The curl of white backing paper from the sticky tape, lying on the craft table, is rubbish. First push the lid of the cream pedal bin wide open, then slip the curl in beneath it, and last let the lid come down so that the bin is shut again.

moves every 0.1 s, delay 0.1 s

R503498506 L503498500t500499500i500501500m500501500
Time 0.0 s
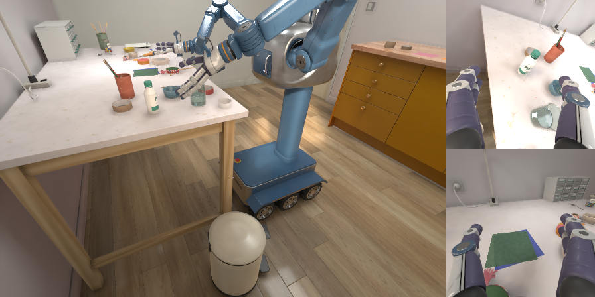C535 R408560573401507490489496599126t500425646i512574647m488574647e499511642 L468552423413549509490467594126t500575645i512426647m488426647e591484439

L504499499500501500500t500488500i500512500m500512500
R502499507 L504501499499504500500i500512500m500512500
L506504499497509500500t500489500i500511500m500511500
L508506499496513500500t500493499i500511499m500511499
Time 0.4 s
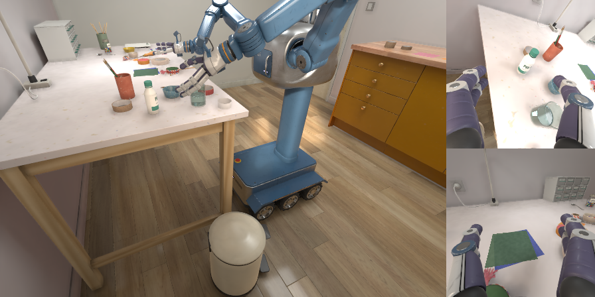C535 R408560573401507490490496599126t500425646i512574647m488574647e499511641 L468553423414549512494468595110t500564646i512437647m488437647e592485438

L511506500496515499500t500494500i500511500m500511500
L513506500495516499500t500494500i500511500m500511500
L516505501494517498500t500494500i500512500m500512500
L518505501494518498500t500493500i500512500m500512500
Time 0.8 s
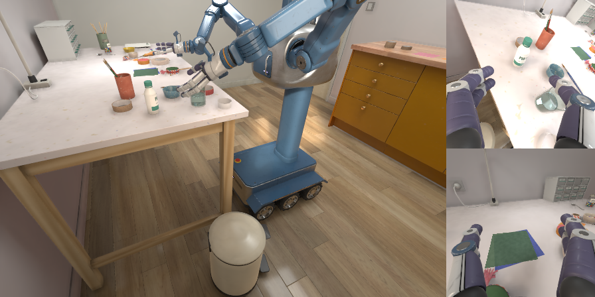C535 R408560573401507490489496599126t500425646i512574647m488574647e499510641 L471556424418551527515475596090t500557646i512450647m488450647e593489433

L520504501494518498500t500492500i500505500m500505500
L521504501494517498500t500491500i500505500m500505500
L523503502493517497500t500491500i500504500m500504500
L524503504493517497500t500491500
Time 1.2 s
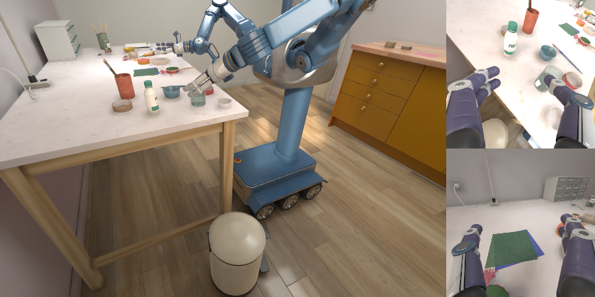C535 R408560573401507490490496599126t500425646i512574647m488574647e499510641 L479558425429556542539482590072t500547646i512458647m488458647e594493429

L526504505493518498500t500497500i500505500m500505500
L526505506494518498500t500497500i500501500m500501500
L526505507494517498500t500493499i500505499m500505499
L525506510494517498500t500498500i500499500m500499500
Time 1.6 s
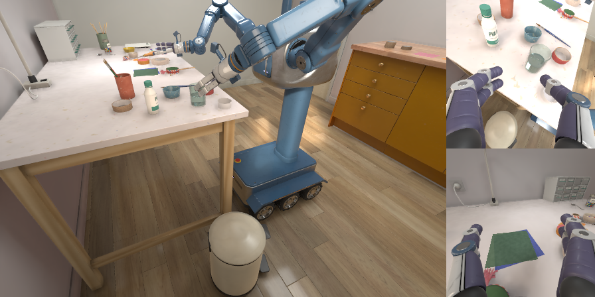C535 R408560573401507490490496599126t500425646i512574647m488574647e499510641 L488560427442563553561490579062t500541646i512462647m488462647e596495427

L524508515494517498500
L522510519494518498500
L518513523494516499500
L514515526494514500500
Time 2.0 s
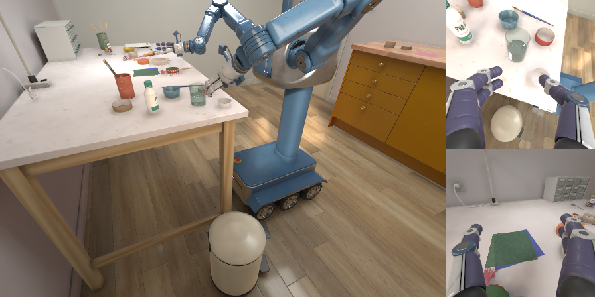C535 R408560573401507490490496599126t500425646i512574647m488574647e499510641 L497564434458569559578495562060t500539646i512462647m488462647e596494428

L510512522495510501500
L507508516497506501500
L505504509498503501500
hold
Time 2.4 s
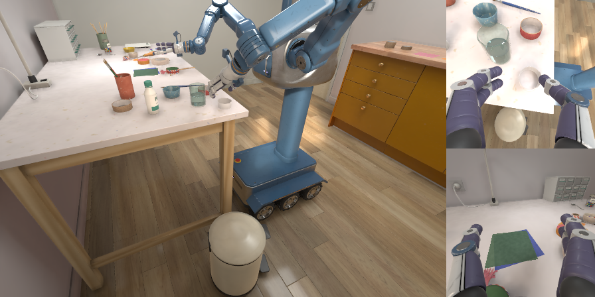C535 R408560573401507490490496599126t500425646i512574647m488574647e499510641 L499569442464572560586500552061t500540646i512462647m488462647e594491430

hold
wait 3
L505499500
hold
hold
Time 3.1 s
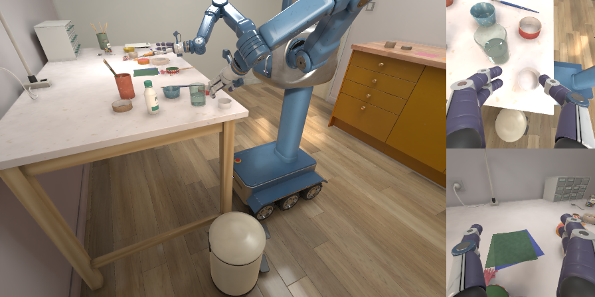C535 R408560573401507490490496599126t500425646i512574647m488574647e499510641 L499570443465572560586500551061t500540646i512462647m488462647e594491431

hold
L501504502t500493500i500507500m500507500
L499510504t500488500i500512500m500512500
L498515505t500488500i500512500m500512500
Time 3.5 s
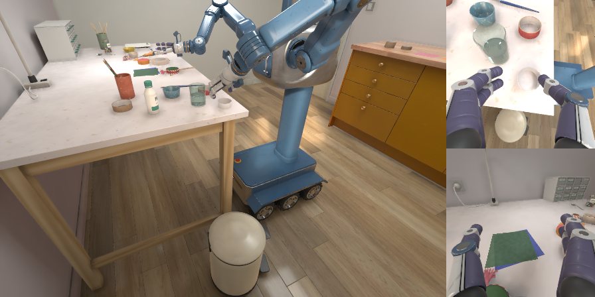C535 R408560573401507490490496599126t500425646i512574647m488574647e499510641 L499571443465572560586500551055t500536646i512465647m488465647e593491431

L498516504t500488500i500512500m500512500
L499516504t500493498i500505499m500505499
L501513503t500495500i500504500m500504500
L502511502t500493498i500505499m500505499
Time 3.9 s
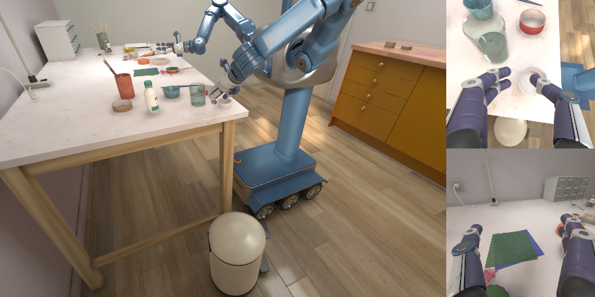C535 R408560573401507490490496599126t500425646i512574647m488574647e499510641 L497578445465572560586500551030t500523645i512476646m488476646e588491431

L502510502t500486496i500511497m500511497
L502509502t500497500i500502500m500502500
L502507501t500505502i500498501m500498501
L503503500
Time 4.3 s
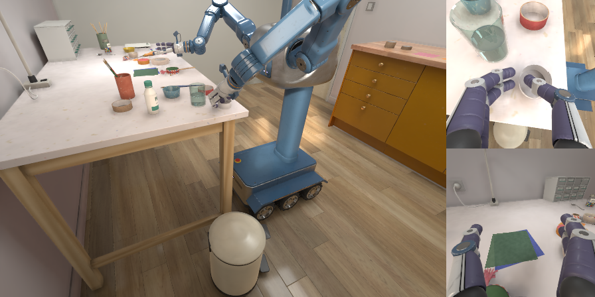C535 R408560573401507490490496599126t500425646i512574647m488574647e499510641 L496582446465572560586500551015t500515644i512483645m488483645e585492430

Lt500505501
Lt500495500i500504500m500503501
Lt500495500
Lt500495500i500505500m500504500
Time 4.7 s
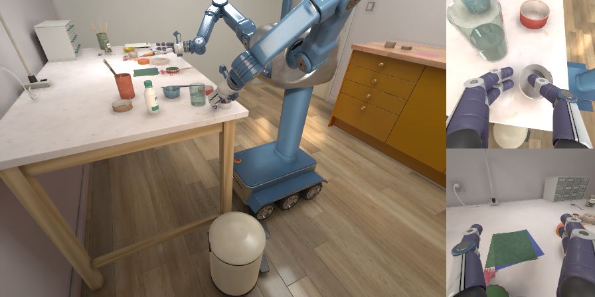C535 R408560573401507490490496599126t500425646i512574647m488574647e499510641 L496583446464572560586500551021t500519645i512481646m488481646e585493430

Lt500495500i500505500m500505500
Lt500495500i500504500m500505500
Lt500495500i500505500m500505500
Lt500495500i500505500m500505500
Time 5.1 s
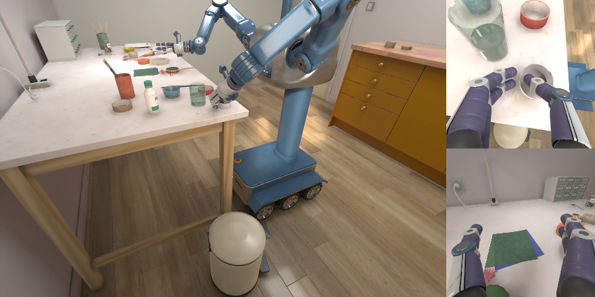C535 R408560573401507490490496599126t500425646i512574647m488574647e499510641 L496583446464572560586501551010t500513645i512486646m488485647e585493430

Lt500495500i500505500m500505500
Lt500495500i500505500m500505500
Lt500496500i500505500m500506500
Li500505500m500506500
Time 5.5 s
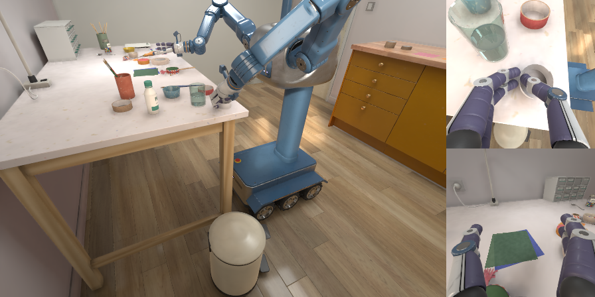C535 R408560573401507490490496599126t500425646i512574647m488574647e499510641 L496583446464572560586501551000t500507646i512492647m488489647e585493430

Lt500495500i500505500m500506500
Li500505500m500506500
Li500506499m500506499
Lt500497499i500503499m500503499
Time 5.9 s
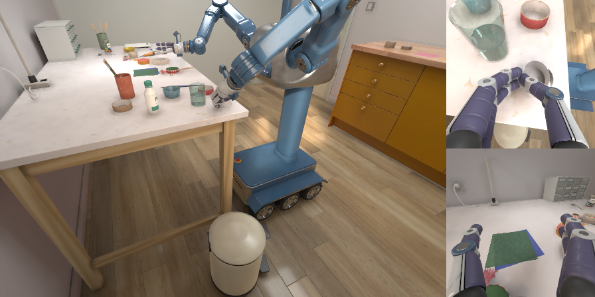C535 R408560573401507490490496599126t500425646i512574647m488574647e499510641 L496582446464572560586501551000t500505647i512495648m488493648e585493430

Lt500488494i500510495m500509496
Lt500480488i500516491m500516492
Lt500474484i500521489m500521489
L504493500t500477485i500518490
L504485500m500519490
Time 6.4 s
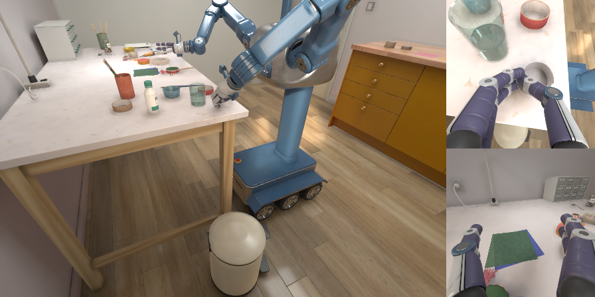C535 R408560573401507490490496599126t500425646i512574647m488574647e499510641 L496583446464572560586500551000t500502645i512498646m488495647e585493430

L504475498t500482490i500514493m500515493
L503469495t500488494i500509496m500510496
L504468490t500490495i500508497m500508496
L504471485
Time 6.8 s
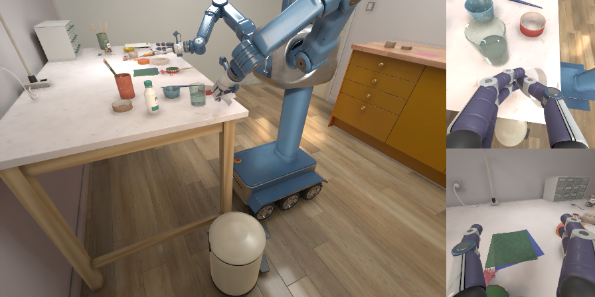C535 R408560573401507490490496599126t500425646i512574647m488574647e499510641 L496574445464572560586500551000t500502645i512499646m488496647e588490432

L503478485
L503485489
L503492495
hold
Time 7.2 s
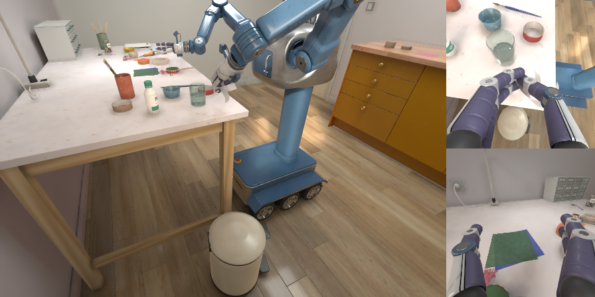C535 R408560573401507490490496599126t500425646i512574647m488574647e499510641 L497565440464572560586500551000t500502645i512499646m488496647e591489433

hold
hold
hold
hold
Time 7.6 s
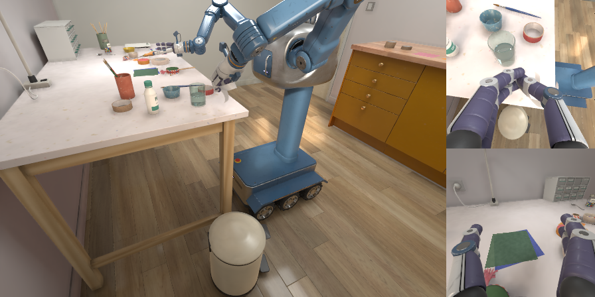C535 R408560573401507490490496599126t500425646i512574647m488574647e499510641 L497564439465572560586500551000t500502645i512499646m488496647e591489433

hold
hold
hold
hold
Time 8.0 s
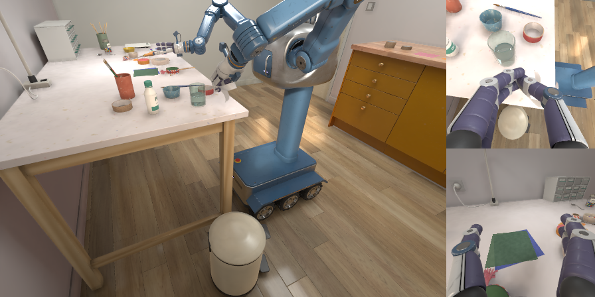C535 R408560573401507490490496599126t500425646i512574647m488574647e499510641 L497564439465572560586500551000t500502645i512499646m488496647e591489433

hold
hold
hold
hold
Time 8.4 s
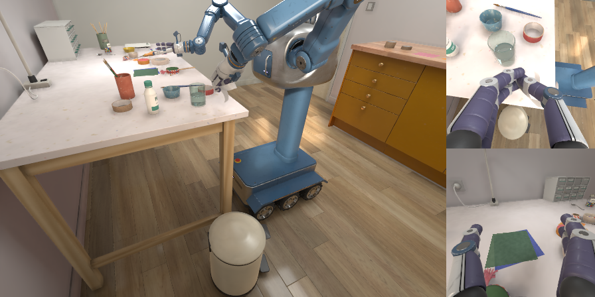C535 R408560573401507490490496599126t500425646i512574647m488574647e499510641 L497564439465572560586500551000t500502645i512499646m488496647e591489433

hold
hold
hold
hold
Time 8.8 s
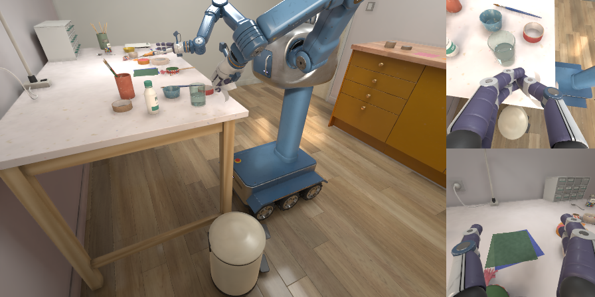C535 R408560573401507490490496599126t500425646i512574647m488574647e499510641 L497564439465572560586500551000t500502645i512499646m488496647e591489433

hold
hold
L507499491502500499500
L511498482503501499500
L516498470505501498500
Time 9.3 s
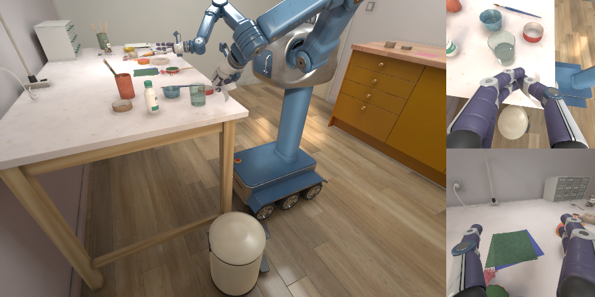C535 R408560573401507490490496599126t500425646i512574647m488574647e499510641 L497564438465572560586499551000t500502645i512499646m488496647e591490432

L521500461507501497500
L525506455508500497500t500488494i500509496m500509496
L528513454509500497500t500486493i500511495m500511495
L528522457509499497500t500484491i500512493m500513493
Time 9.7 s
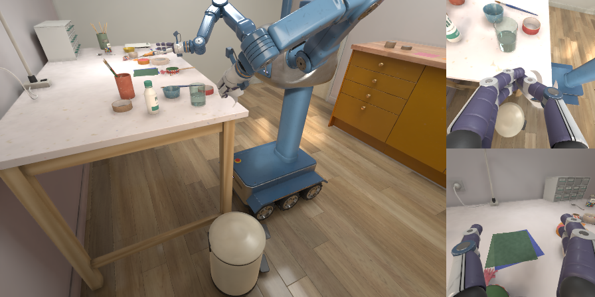C535 R408560573401507490489496599126t500425646i512574647m488574647e499511641 L504565423468567567587492549000t500502645i512498647m488496647e594499423

L528529461509497498500t500482489i500514492m500515492
L528537466509496499500t500481488i500516491m500517491
L527542472508495500500t500479487i500517491m500518490
L525545479507495501500
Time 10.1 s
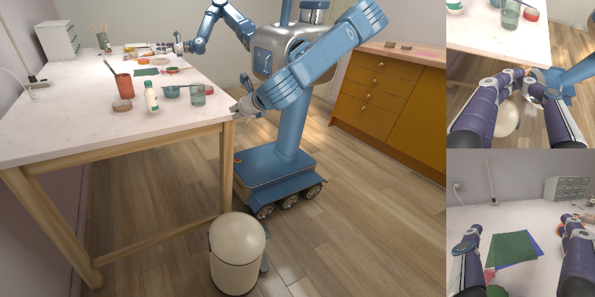C535 R408560573401507490489496599126t500425646i512574647m488574647e499511641 L514576407467557575585483550000t500501645i512498646m488496647e594514414

L523547484506494501500
L523548488506493502500t500481489i500516492m500516492
L524549492506493502500t500487493i500511494m500512494
L525550495505493502500t500491496i500508496m500509496
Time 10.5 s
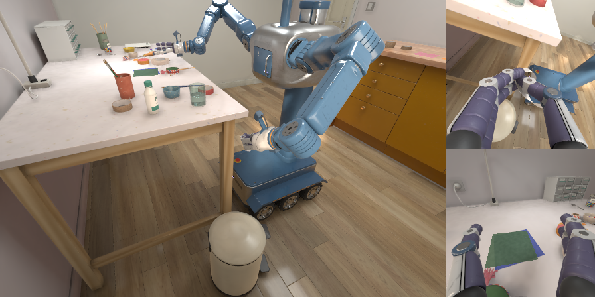C535 R408560573401507490489496599126t500425646i512574647m488574647e499511641 L522596399459548578581480555000t500500644i512498646m488496647e594527409

L525550498504492502500
L525548500503491501500
L527548502502491501500
L529547504501491501500
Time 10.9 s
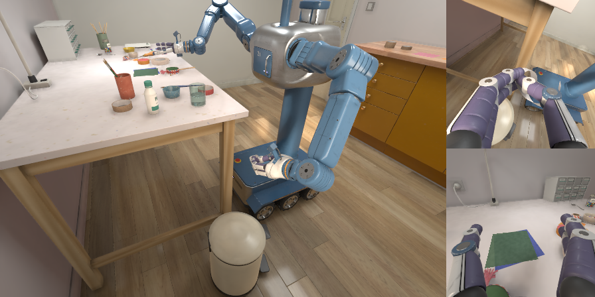C535 R408560573401507490489496599126t500425646i512574647m488574647e499510641 L531618397450541576575478562000t500500644i512498647m488495647e593539406

L529547506501490500500
L530546507501489499500
L531546507500489499500
L533546508499489498500
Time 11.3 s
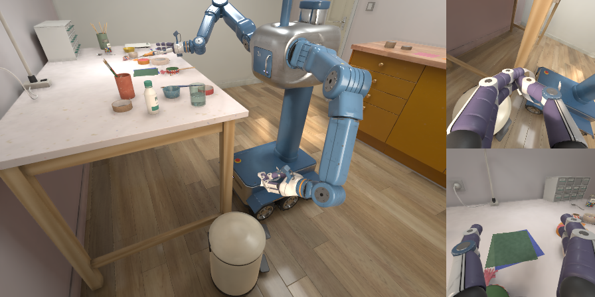C535 R408560573401507490489496599126t500425646i512574647m488574647e499510641 L542638398439539569566477571000t500500644i512498647m488495647e592550406

L532546509499488498500t500490495i500510496m500511495
L532545509499487497500t500488494i500511495m500512494
L532546509498486496500t500490495i500510496m500511495
L531546510497485496500t500488493i500512494m500513494
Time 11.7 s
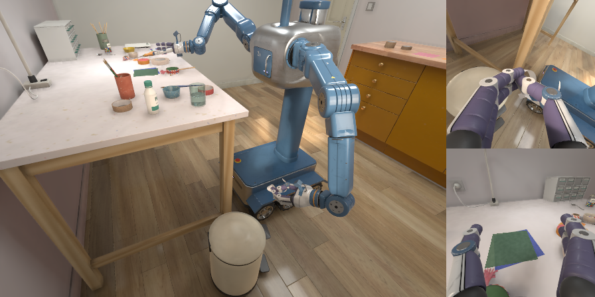C535 R408560573401507490489496599126t500425646i512574647m488574647e499510641 L554658400429541558553477582000t500499644i512498647m488495647e591564407

L529546510496484496500t500486492i500514493m500514493
L526548509495483495500t500484490i500515492m500516492
L523550509495482495500t500482489i500517491m500518491
L518548509494482495500t500480487i500519490m500519490
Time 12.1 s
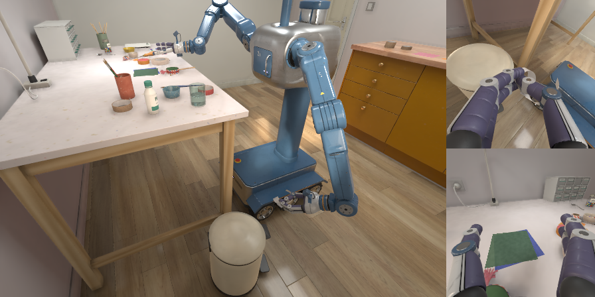C535 R408560573401507490489496599126t500425646i512574647m488574647e499510641 L566678404421547539532478592000t500499644i512498647m488496647e589580412

L515549509494482496500
L510547508494482496500i500518490
L506546507493482496500
L502544506493482496500
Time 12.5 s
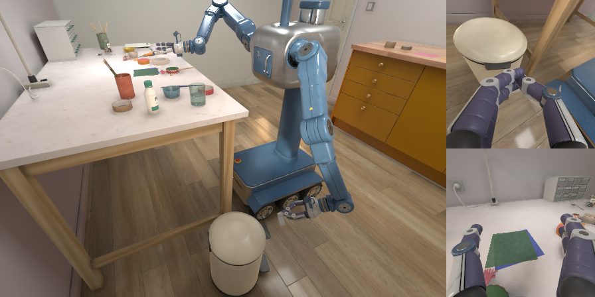C535 R408560573401507490489496599126t500425646i512574647m488574647e499510641 L572699406417553515508485599000t500499644i512499647m488496647e588599422

L500542506493482497500
L498536505494483498500
L498528504495486498500
L498519502497490498500
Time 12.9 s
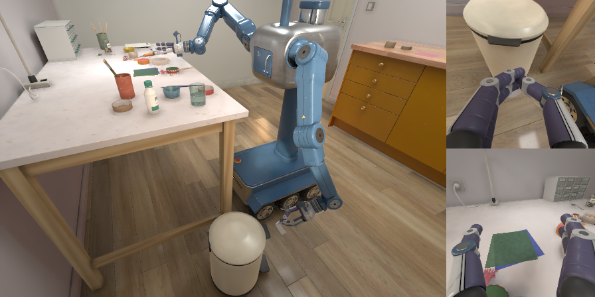C535 R408560573401507490490496599126t500425646i512574647m488574647e499510641 L572716409418557490483494598000t500499644i512499647m488496647e589613436

L499512501498493499500
Lt500482489i500516491m500517491
L500501501t500488493i500511494m500512494
Lt500491496i500508496m500509496
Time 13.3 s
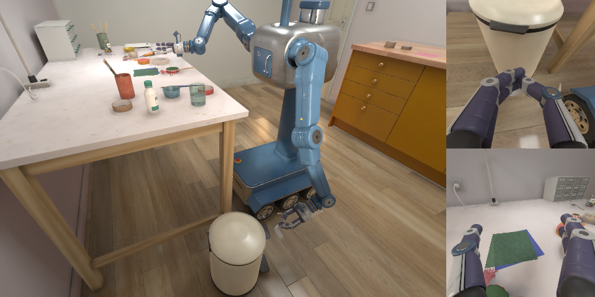C535 R408560573401507490490496599126t500425646i512574647m488574647e499510641 L572722409421557480473497596000t500499644i512499647m488496647e590617442

hold
hold
Lt500491495
L499499500
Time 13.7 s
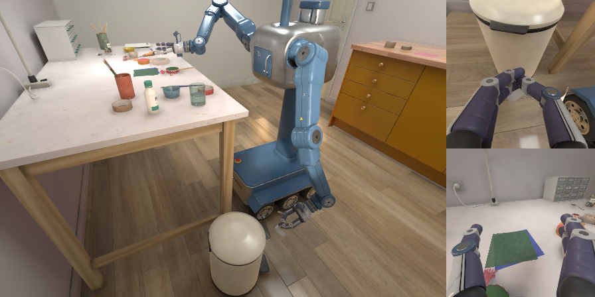C535 R408560573401507490490496599126t500425646i512574647m488574647e499510641 L572722409421558479473497596000t500499645i512499647m488496647e590617442

L498499500
hold
hold
hold
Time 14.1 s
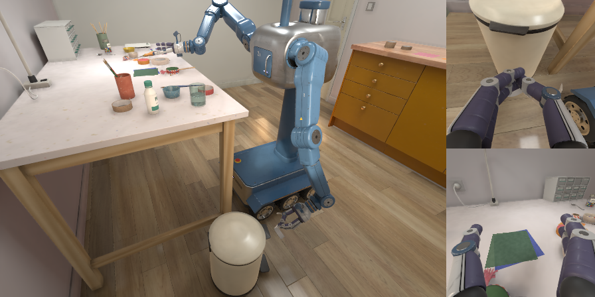C535 R408560573401507490490496599126t500425646i512574647m488574647e499510641 L571722409421558479473497596000t500499645i512499647m488496647e590617442

hold
hold
hold
hold
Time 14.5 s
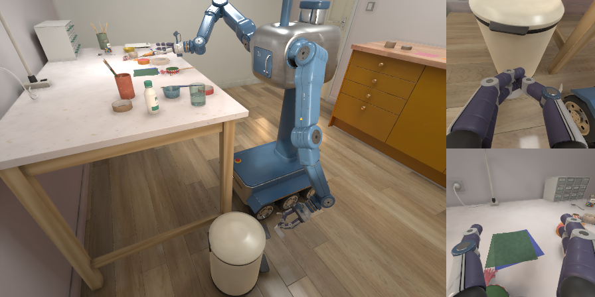C535 R408560573401507490490496599126t500425646i512574647m488574647e499510641 L571722409421558480473497596000t500499645i512499647m488496647e590617442

hold
hold
hold
hold
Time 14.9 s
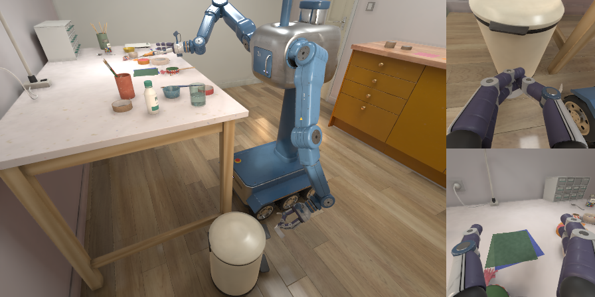C535 R408560573401507490490496599126t500425646i512574647m488574647e499510641 L571722409421558480473497596000t500499645i512499647m488496647e590617442

L493500498500499499500
L484501495
L476502492500498499500
L474502491
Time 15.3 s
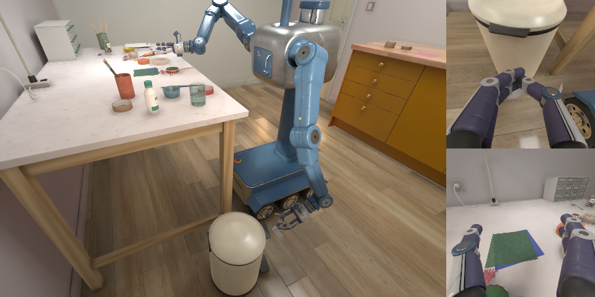C535 R408560573401507490490496599126t500425646i512574647m488574647e499510641 L568723408422558479472497596000t500499645i512499647m488496647e588616441

L474502491500498499500
L477501493
L481500494
L485498494500499500500
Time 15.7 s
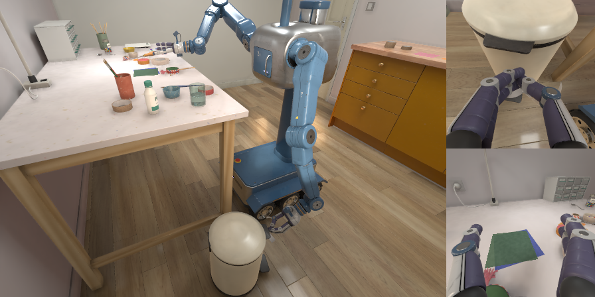C535 R408560573401507490490496599126t500425646i512574647m488574647e499510641 L558724404423559477470498595000t500499645i512499647m488496647e583616441

L490493493
L494489492500499501500
L498484490500500502500
L501481489500501502500
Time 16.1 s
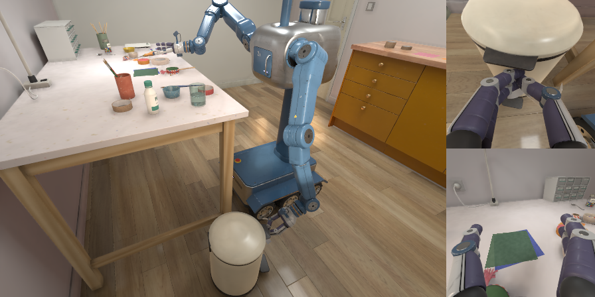C535 R408560573401507490490496599126t500425646i512574647m488574647e499510641 L553722401423559476469498595000t500499645i512499647m488496647e580614439

L501475487499502503500t500490495i500510495m500511495
L499470486499502503500t500488493i500511494m500512494
L494463486499503502500t500486492i500513493m500514493
L487458488499504502500t500484490i500515492m500516492
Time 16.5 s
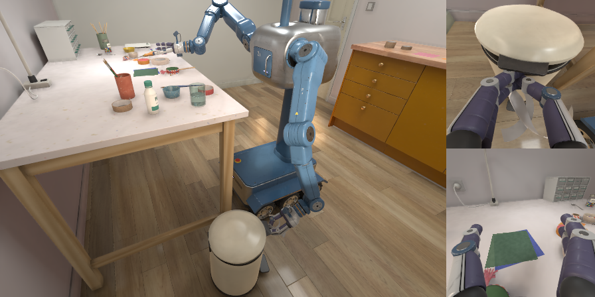C535 R408560573401507490490496599126t500425646i512574647m488574647e499510641 L553713395420556477471497596000t500499645i512499647m488496647e578607431

L476457490499505502500t500482489i500516491m500518491
L467460491499505502500t500480487i500518490m500519490
L460464492499505501500
L457467492499505500500
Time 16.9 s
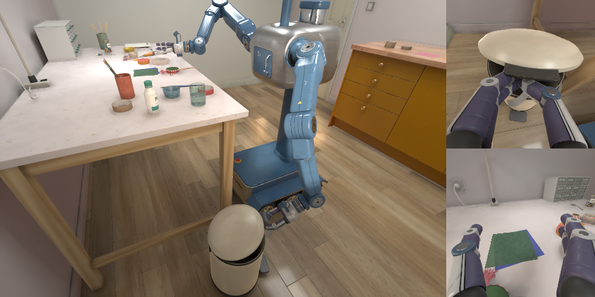C535 R408560573401507490490496599126t500425646i512574647m488574647e499510641 L544697391418554481476498597000t500499644i512499647m488496647e572589420

L454468493499504499500
L454469494500504498500
L454470495500504498500
L454471495500504497500
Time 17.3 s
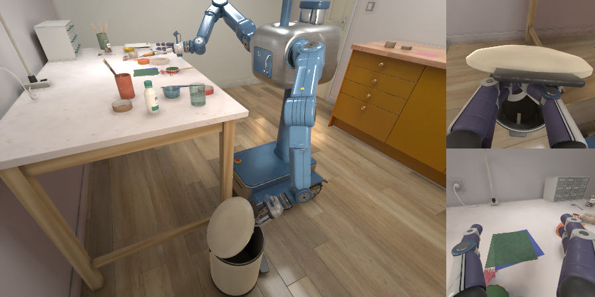C535 R408560573401507490490496599126t500425646i512574647m488574647e499510641 L525684388418555485481499598000t500499644i512499647m488496647e567573414

L454474495499503496500
L455476495498503496500
L460480497499503497500t500482489i500516491m500518491
L465483499499502498500t500484490i500514492m500516492
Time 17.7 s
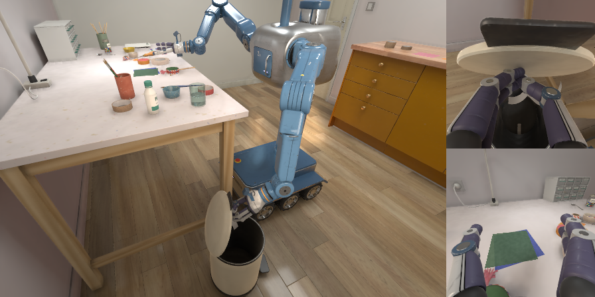C535 R408560573401507490490496599126t500425646i512574647m488574647e499510641 L506674386420559488486501599000t500499644i512499647m488496647e561561414

L470486500499501498500t500490494i500510495m500511495
L476488500499501499500t500491496i500509496m500510496
L482490500
L487493501499501500500t500491495
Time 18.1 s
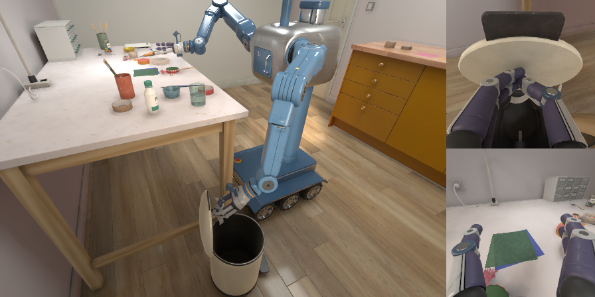C535 R408560573401507490490496599126t500425646i512574647m488574647e499510641 L492668385421561489488503599000t500499645i512499647m488496647e555556416

L495496501
Li500509495
hold
hold
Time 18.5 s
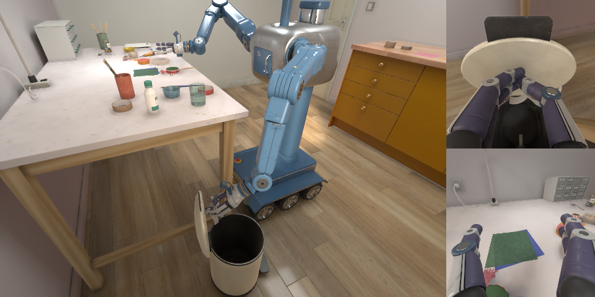C535 R408560573401507490490496599126t500425646i512574647m488574647e499510641 L488667385421561489489504599000t500500645i512499647m488496647e553555417

hold
hold
L503499501
hold
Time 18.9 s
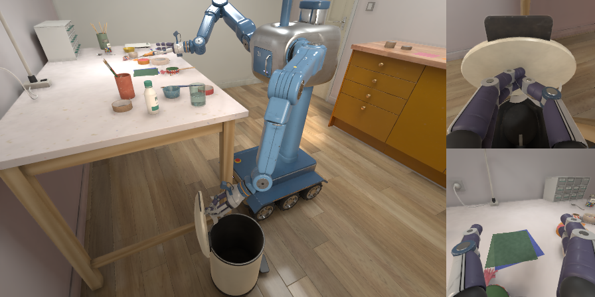C535 R408560573401507490490496599126t500425646i512574647m488574647e499510641 L488667385421560489489503599000t500500645i512499647m488496647e553555417

hold
L502498501
hold
hold
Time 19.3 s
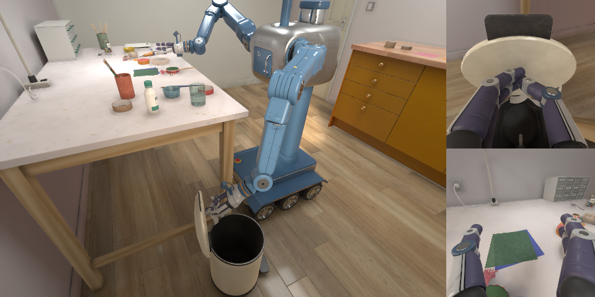C535 R408560573401507490490496599126t500425646i512574647m488574647e499510641 L489667385421560489489503599000t500500645i512499647m488496647e553555417

hold
hold
hold
hold
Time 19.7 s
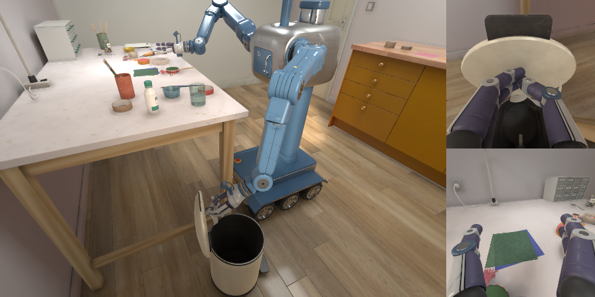C535 R408560573401507490490496599126t500425646i512574647m488574647e499510641 L489667385421560489489503599000t500500645i512499647m488496647e553555417

hold
hold
hold
hold
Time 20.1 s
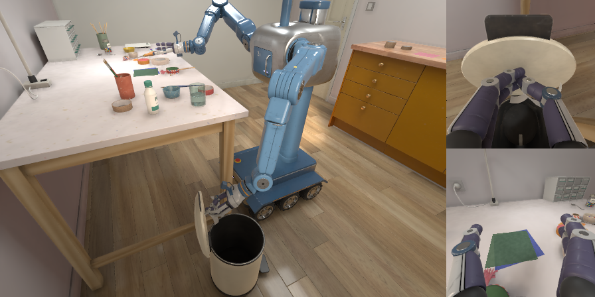C535 R408560573401507490490496599126t500425646i512574647m488574647e499510641 L489667385421560489489503599000t500500645i512499647m488496647e553555417

L508503500500499499500
L515509499500499498500
L524517499501500497500
L530523498501500496500
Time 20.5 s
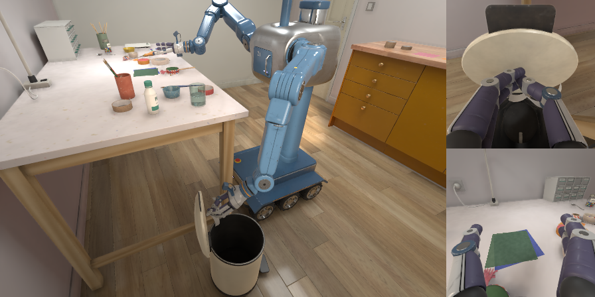C535 R408560573401507490490496599126t500425646i512574647m488574647e499510641 L491669385422562489488503599000t500500645i512499647m488496647e554556416

L534531498500499495500
L533534499500499495500
L532537500500499494500
L530538500499499494500
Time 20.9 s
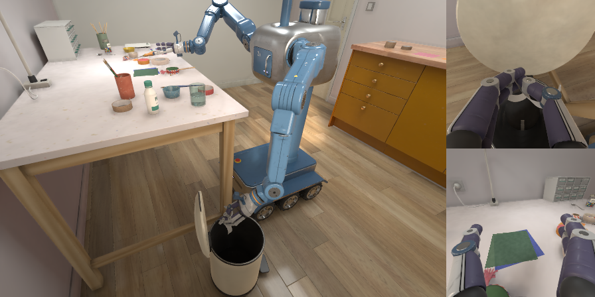C535 R408560573401507490489496599126t500425646i512574647m488574647e499510641 L504681384426566489488503599000t500500645i512499647m488496647e557565416

L526539501499498493500
L523540503499498493500t500490494i500509495m500511495
L517539507499498493500t500487493i500511494m500512494
L513538510498497493500t500485491i500513493m500514493
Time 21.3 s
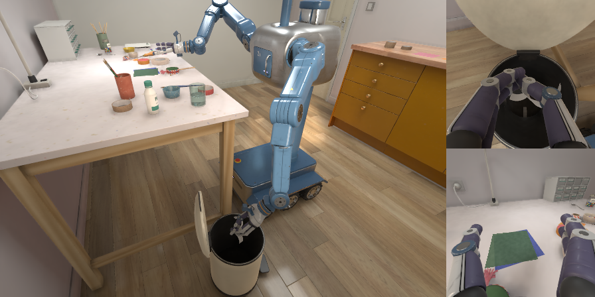C535 R408560573401507490489496599126t500425646i512574647m488574647e499510641 L515699384433573487487505599000t500500645i512499647m488496647e558580421

L509535512499497494500t500483490i500514492m500516492
L506529512499497495500t500481488i500516491m500517491
L504519510t500479487i500518490m500519490
L503511507500499498500t500481488i500516491m500517491
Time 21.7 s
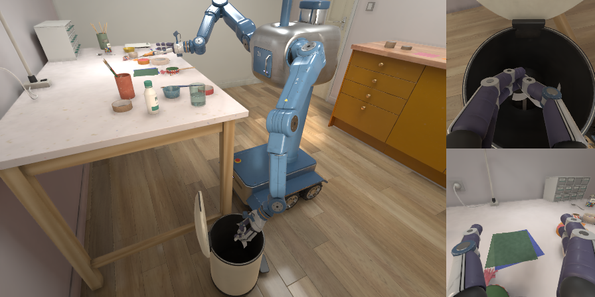C535 R408560573401507490489496599126t500425646i512574647m488574647e499510641 L519714388439578484484507598000t500500645i512499647m488496647e558593428

L502504505t500487493i500511494m500512494
Lt500490495i500508496m500509496
Lt500497497i500502497m500504497
Lt500509500i500491499m500493499
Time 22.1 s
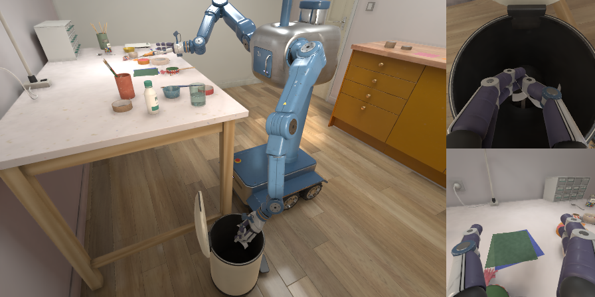C535 R408560573401507490490496599126t500425646i512574647m488574647e499510641 L519718389441579484483508598000t500500645i512500647m488497647e559597431

Lt500513500i500488500m500488500
Lt500517502i500487501m500485501
Lt500518502i500486501m500489500
Lt500509501m500495500
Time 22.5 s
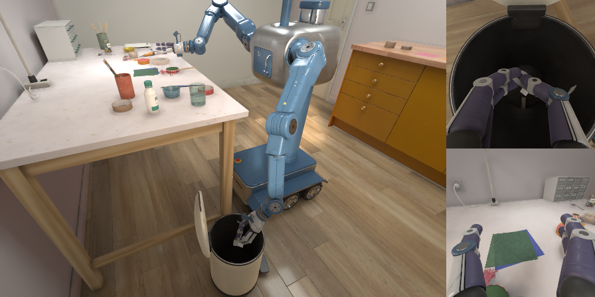C535 R408560573401507490490496599126t500425646i512574647m488574647e499510641 L519718389441579484483508598005t500511644i512490646m488487646e559597431

Li500495500
hold
Lt500499500
hold
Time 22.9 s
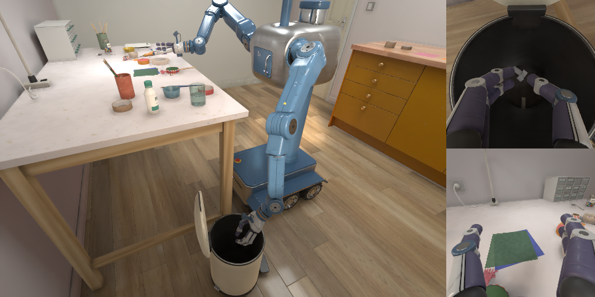C535 R408560573401507490490496599126t500425646i512574647m488574647e499510641 L519718389441579484483508598021t500520645i512482646m488482646e559597431

hold
hold
hold
L501497502
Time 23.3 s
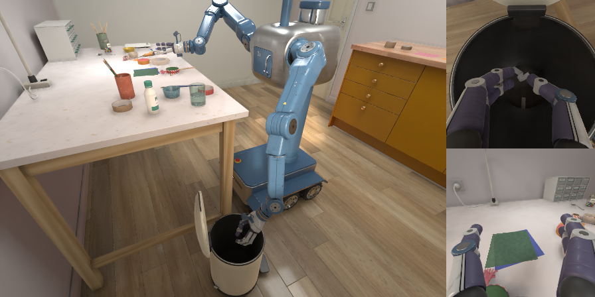C535 R408560573401507490490496599126t500425646i512574647m488574647e499510641 L519718389441579484483508598020t500519645i512482646m488482646e559597431

hold
hold
hold
hold
L499490502498503500500t500513500i500487500m500488500
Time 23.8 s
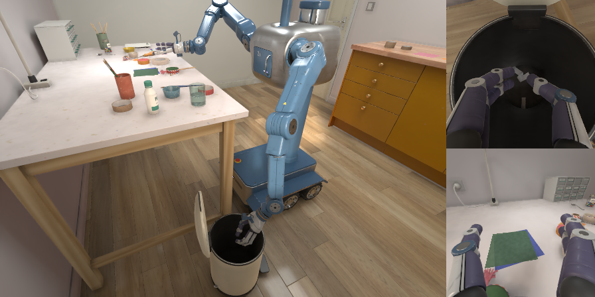C535 R408560573401507490490496599126t500425646i512574647m488574647e499510641 L519718389441579484483508598020t500519645i512482646m488482646e559597431

L496483501496506500500t500517500i500483500m500483500
L492475499495509500500
L490470498494512501500i500492500m500492500
L487464498492515501500
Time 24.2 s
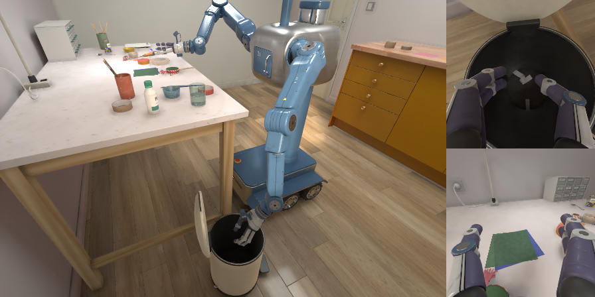C535 R408560573401507490490496599126t500425646i512574647m488574647e499510641 L516711388439578485492514599050t500534646i512467646m488467647e557591428

L486460499491516501500
L485458499490516501500
L486458499490515501500
L486460500489515500500
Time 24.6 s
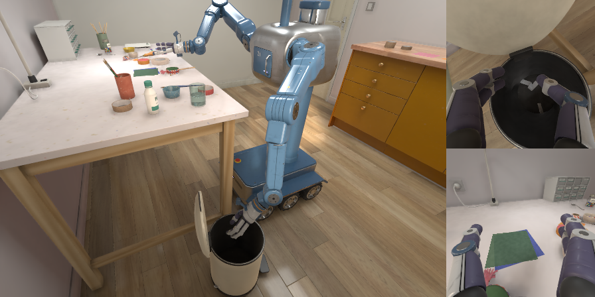C535 R408560573401507490490496599126t500425646i512574647m488574647e499510641 L510695387435575488514527595053t500536645i512466646m488466647e555576421

L486459500489515500500
L486459500489515500500
L486459500488514500500
L486459500488514501500
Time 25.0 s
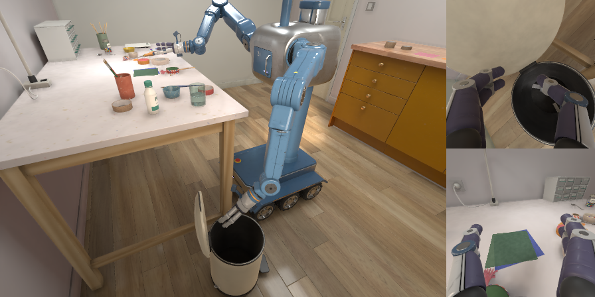C535 R408560573401507490490496599126t500425646i512574647m488574647e499510641 L503679386433573490533542585053t500536645i512466646m488466647e556560416

L484456500488514501500
L484455500488513501500
L483454500488513501500
L482454501487513501500
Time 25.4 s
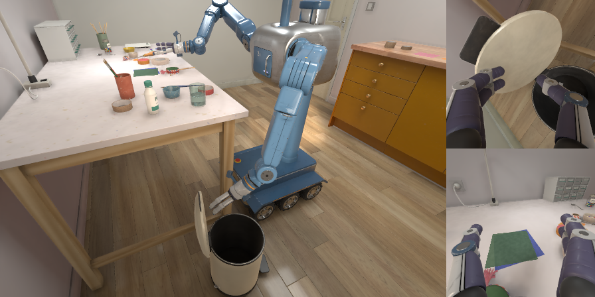C535 R408560573401507490490496599126t500425646i512574647m488574647e499510641 L496661386430571490547556568053t500536645i512466646m488466647e560545413

L482458502487513501500
L479471505489512500500
L476485509491511498500
L477498510492509497500
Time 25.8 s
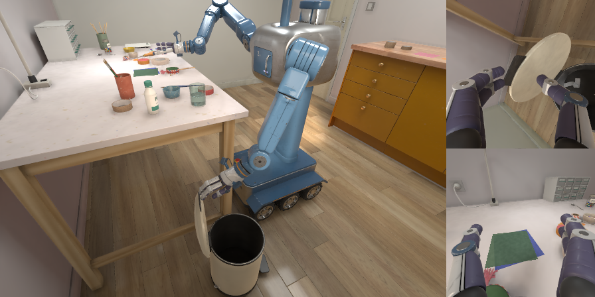C535 R408560573401507490490496599126t500425646i512574647m488574647e499510641 L486647387428569491558566548053t500536645i512466646m488465647e563534414

L483506509493507497500
L490513506495506497500
L498516504496504498500
L501516502497503499500
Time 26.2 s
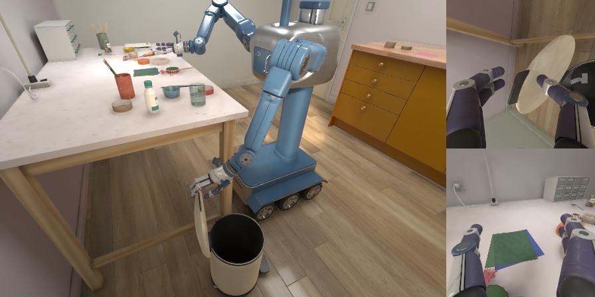C535 R408560573401507490490496599126t500425646i512574647m488574647e499510641 L479651390431572492565567536053t500536645i512466646m488465647e553535418

L501511502498502499500
L502506502
L503501501499500500500
hold
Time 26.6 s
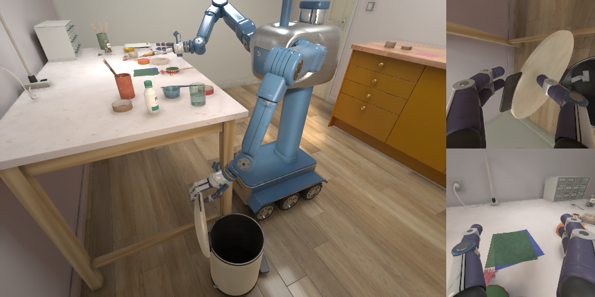C535 R408560573401507490490496599126t500425646i512574647m488574647e499510641 L479655390432573492567567533053t500536645i512466646m488465647e550539420

hold
L511500501500500501500
L520502500500500503500
L528504498500500505500
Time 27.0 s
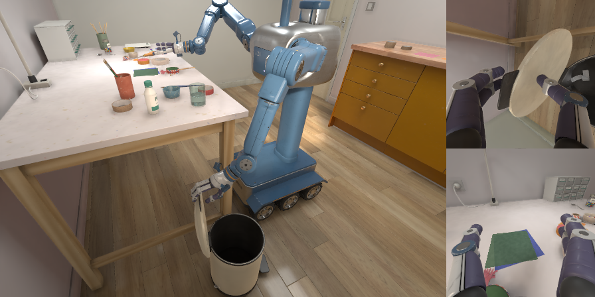C535 R408560573401507490490496599126t500425646i512574647m488574647e499510641 L481656390431572492567567532053t500536645i512466646m488465647e551540419

L534505497500501505500
L537505497499500506500
L538506498499500507500
L541508499498499508500
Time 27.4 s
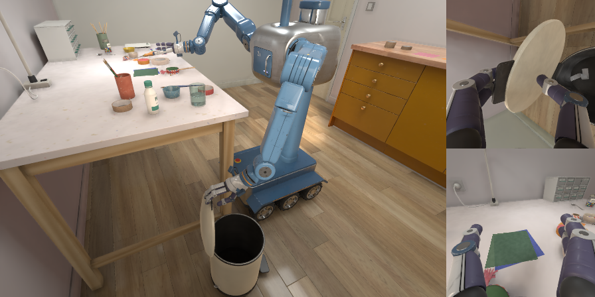C535 R408560573401507490490496599126t500425646i512574647m488574647e499510641 L494658388425566492561573532054t500536645i512466646m488465647e560542413

L541511501498499508500
L542518503498499508500
L540524504497500508500
L540529503497499507500
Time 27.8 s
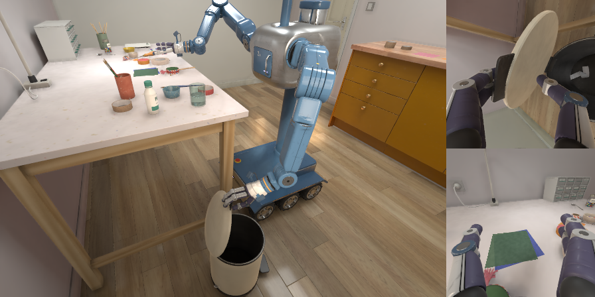C535 R408560573401507490490496599126t500425646i512574647m488574647e499510641 L510664389418556490552580530054t500536645i512466646m488465647e571550409

L540532502497498505500
L540534502497498503500
L539533502495498503500
L539533503494498502500
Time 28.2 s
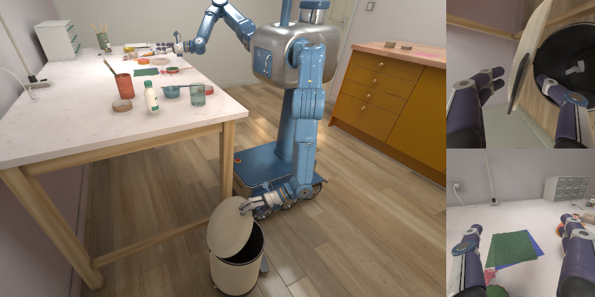C535 R408560573401507490489496599126t500425646i512574647m488574647e499510641 L527678389415550486545585527054t500536645i512466646m488465647e571567411

L538533503494498501500
L535533504494498500500
L530532506494499500500
L523530507495499499500
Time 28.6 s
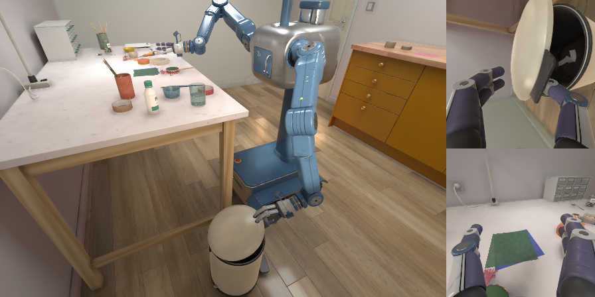C535 R408560573401507490489496599126t500425646i512574647m488574647e499510641 L541692390414547480543588521054t500537645i512466646m488465647e572586418

L517527506496499498500
L510523506497498498500
L506520506498498498500t500499500
L503517507499499498500
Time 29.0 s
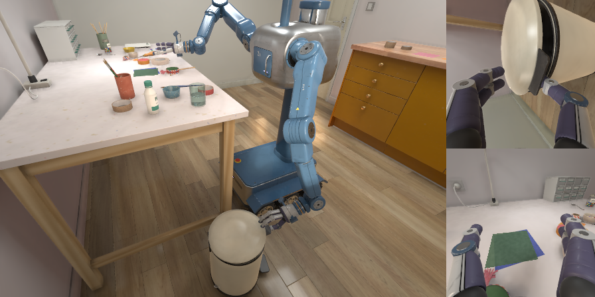C535 R408560573401507490489496599126t500425646i512574647m488574647e499510641 L547703393415547476544588517054t500537645i512466646m488465647e575600426

L501513507499500498500
L500508506499500498500t500498500
L500505505
L500504504
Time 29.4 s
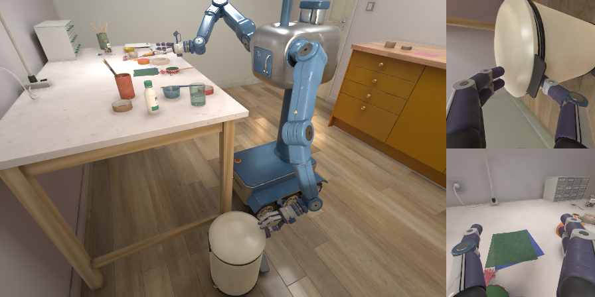C535 R408560573401507490490496599126t500425646i512574647m488574647e499510641 L547709395416549476546587516054t500537646i512466646m488465647e576606431

L500503504
L500501504
L500501504500500499500
L500501504
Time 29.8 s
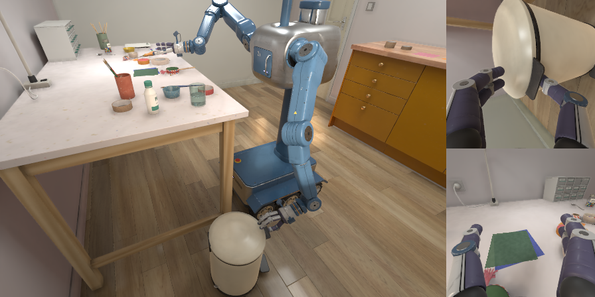C535 R408560573401507490490496599126t500425646i512574647m488574647e499510641 L547711396416549475547587516054t500536646i512466646m488465647e576607433

L499501503
L500501503
L500500503501500500500t500501500
L500500503t500501500
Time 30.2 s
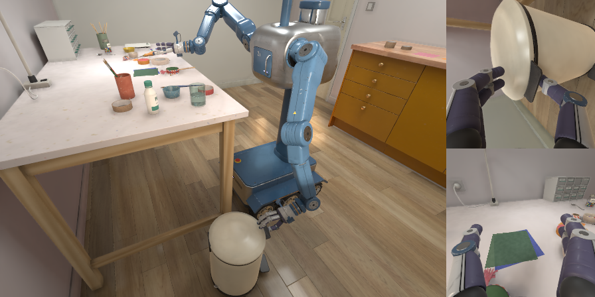C535 R408560573401507490490496599126t500425646i512574647m488574647e499510641 L547711397417550476547587516053t500535646i512466646m488465647e576608433

L500500503
hold
L501500502
hold
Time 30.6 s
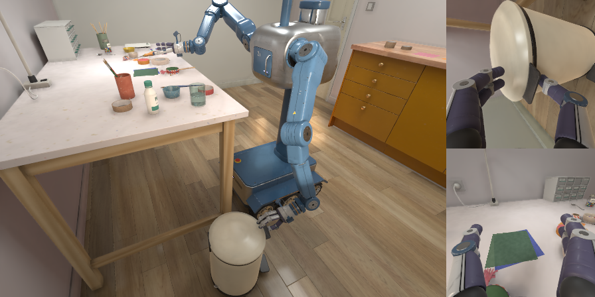C535 R408560573401507490490496599126t500425646i512574647m488574647e499510641 L547712398417550476547587516054t500536646i512466646m488465647e576608434

hold
hold
L508498503t500512500i500488500m500488500
L516498506t500516500i500484500m500485500
L524499508
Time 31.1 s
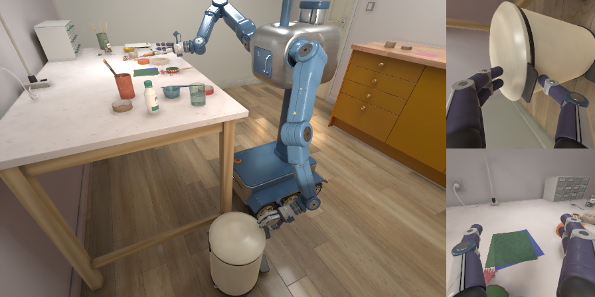C535 R408560573401507490490496599126t500425646i512574647m488574647e499510641 L549712399417550476547586516064t500542646i512460647m488460647e576608434

L527499510500500501500
L532498511
L534498512
L533498512m500499500
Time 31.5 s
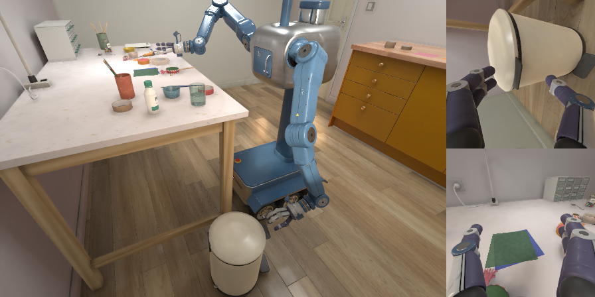C535 R408560573401507490490496599126t500425646i512574647m488574647e499510641 L561712403417550476547587517084t500552646i512450646m488450647e580610434

L529498511
L522499509
L514499506
L507499503
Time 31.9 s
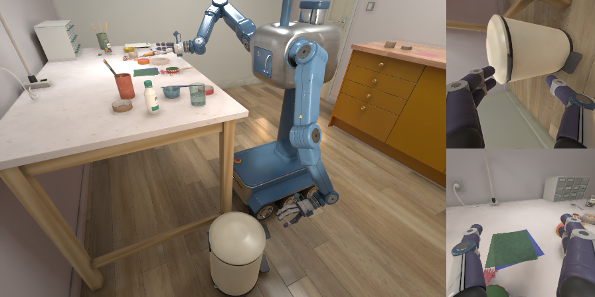C535 R408560573401507490490496599126t500425646i512574647m488574647e499510641 L571712407417550476547587516085t500552646i512450646m488450647e586612436

hold
hold
hold
hold
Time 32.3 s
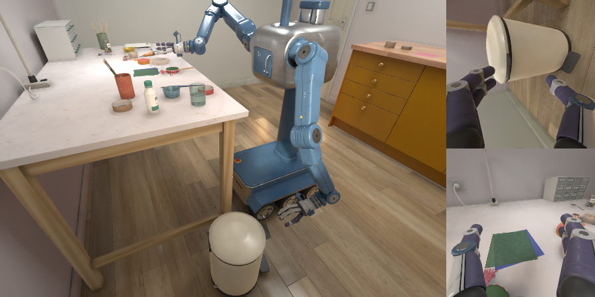C535 R408560573401507490490496599126t500425646i512574647m488574647e499510641 L573712407417550476547587517085t500552646i512450646m488450647e587613436

hold
hold
hold
hold
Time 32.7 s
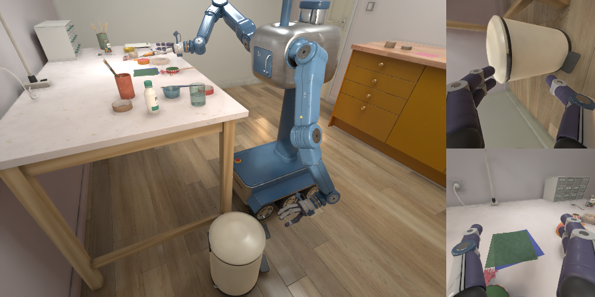C535 R408560573401507490490496599126t500425646i512574647m488574647e499510641 L572712407417550476547587517085t500552646i512450646m488450647e587613436

hold
hold
hold
hold
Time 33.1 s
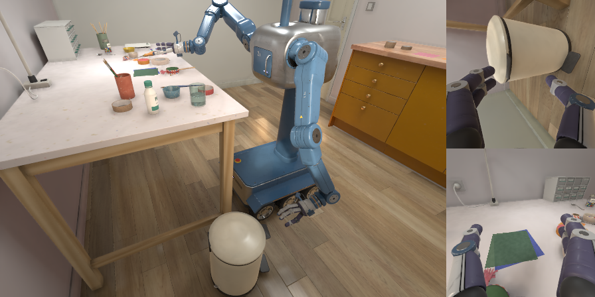C535 R408560573401507490490496599126t500425646i512574647m488574647e499510641 L572712407417550476547587517085t500552646i512450646m488450647e587613436

done
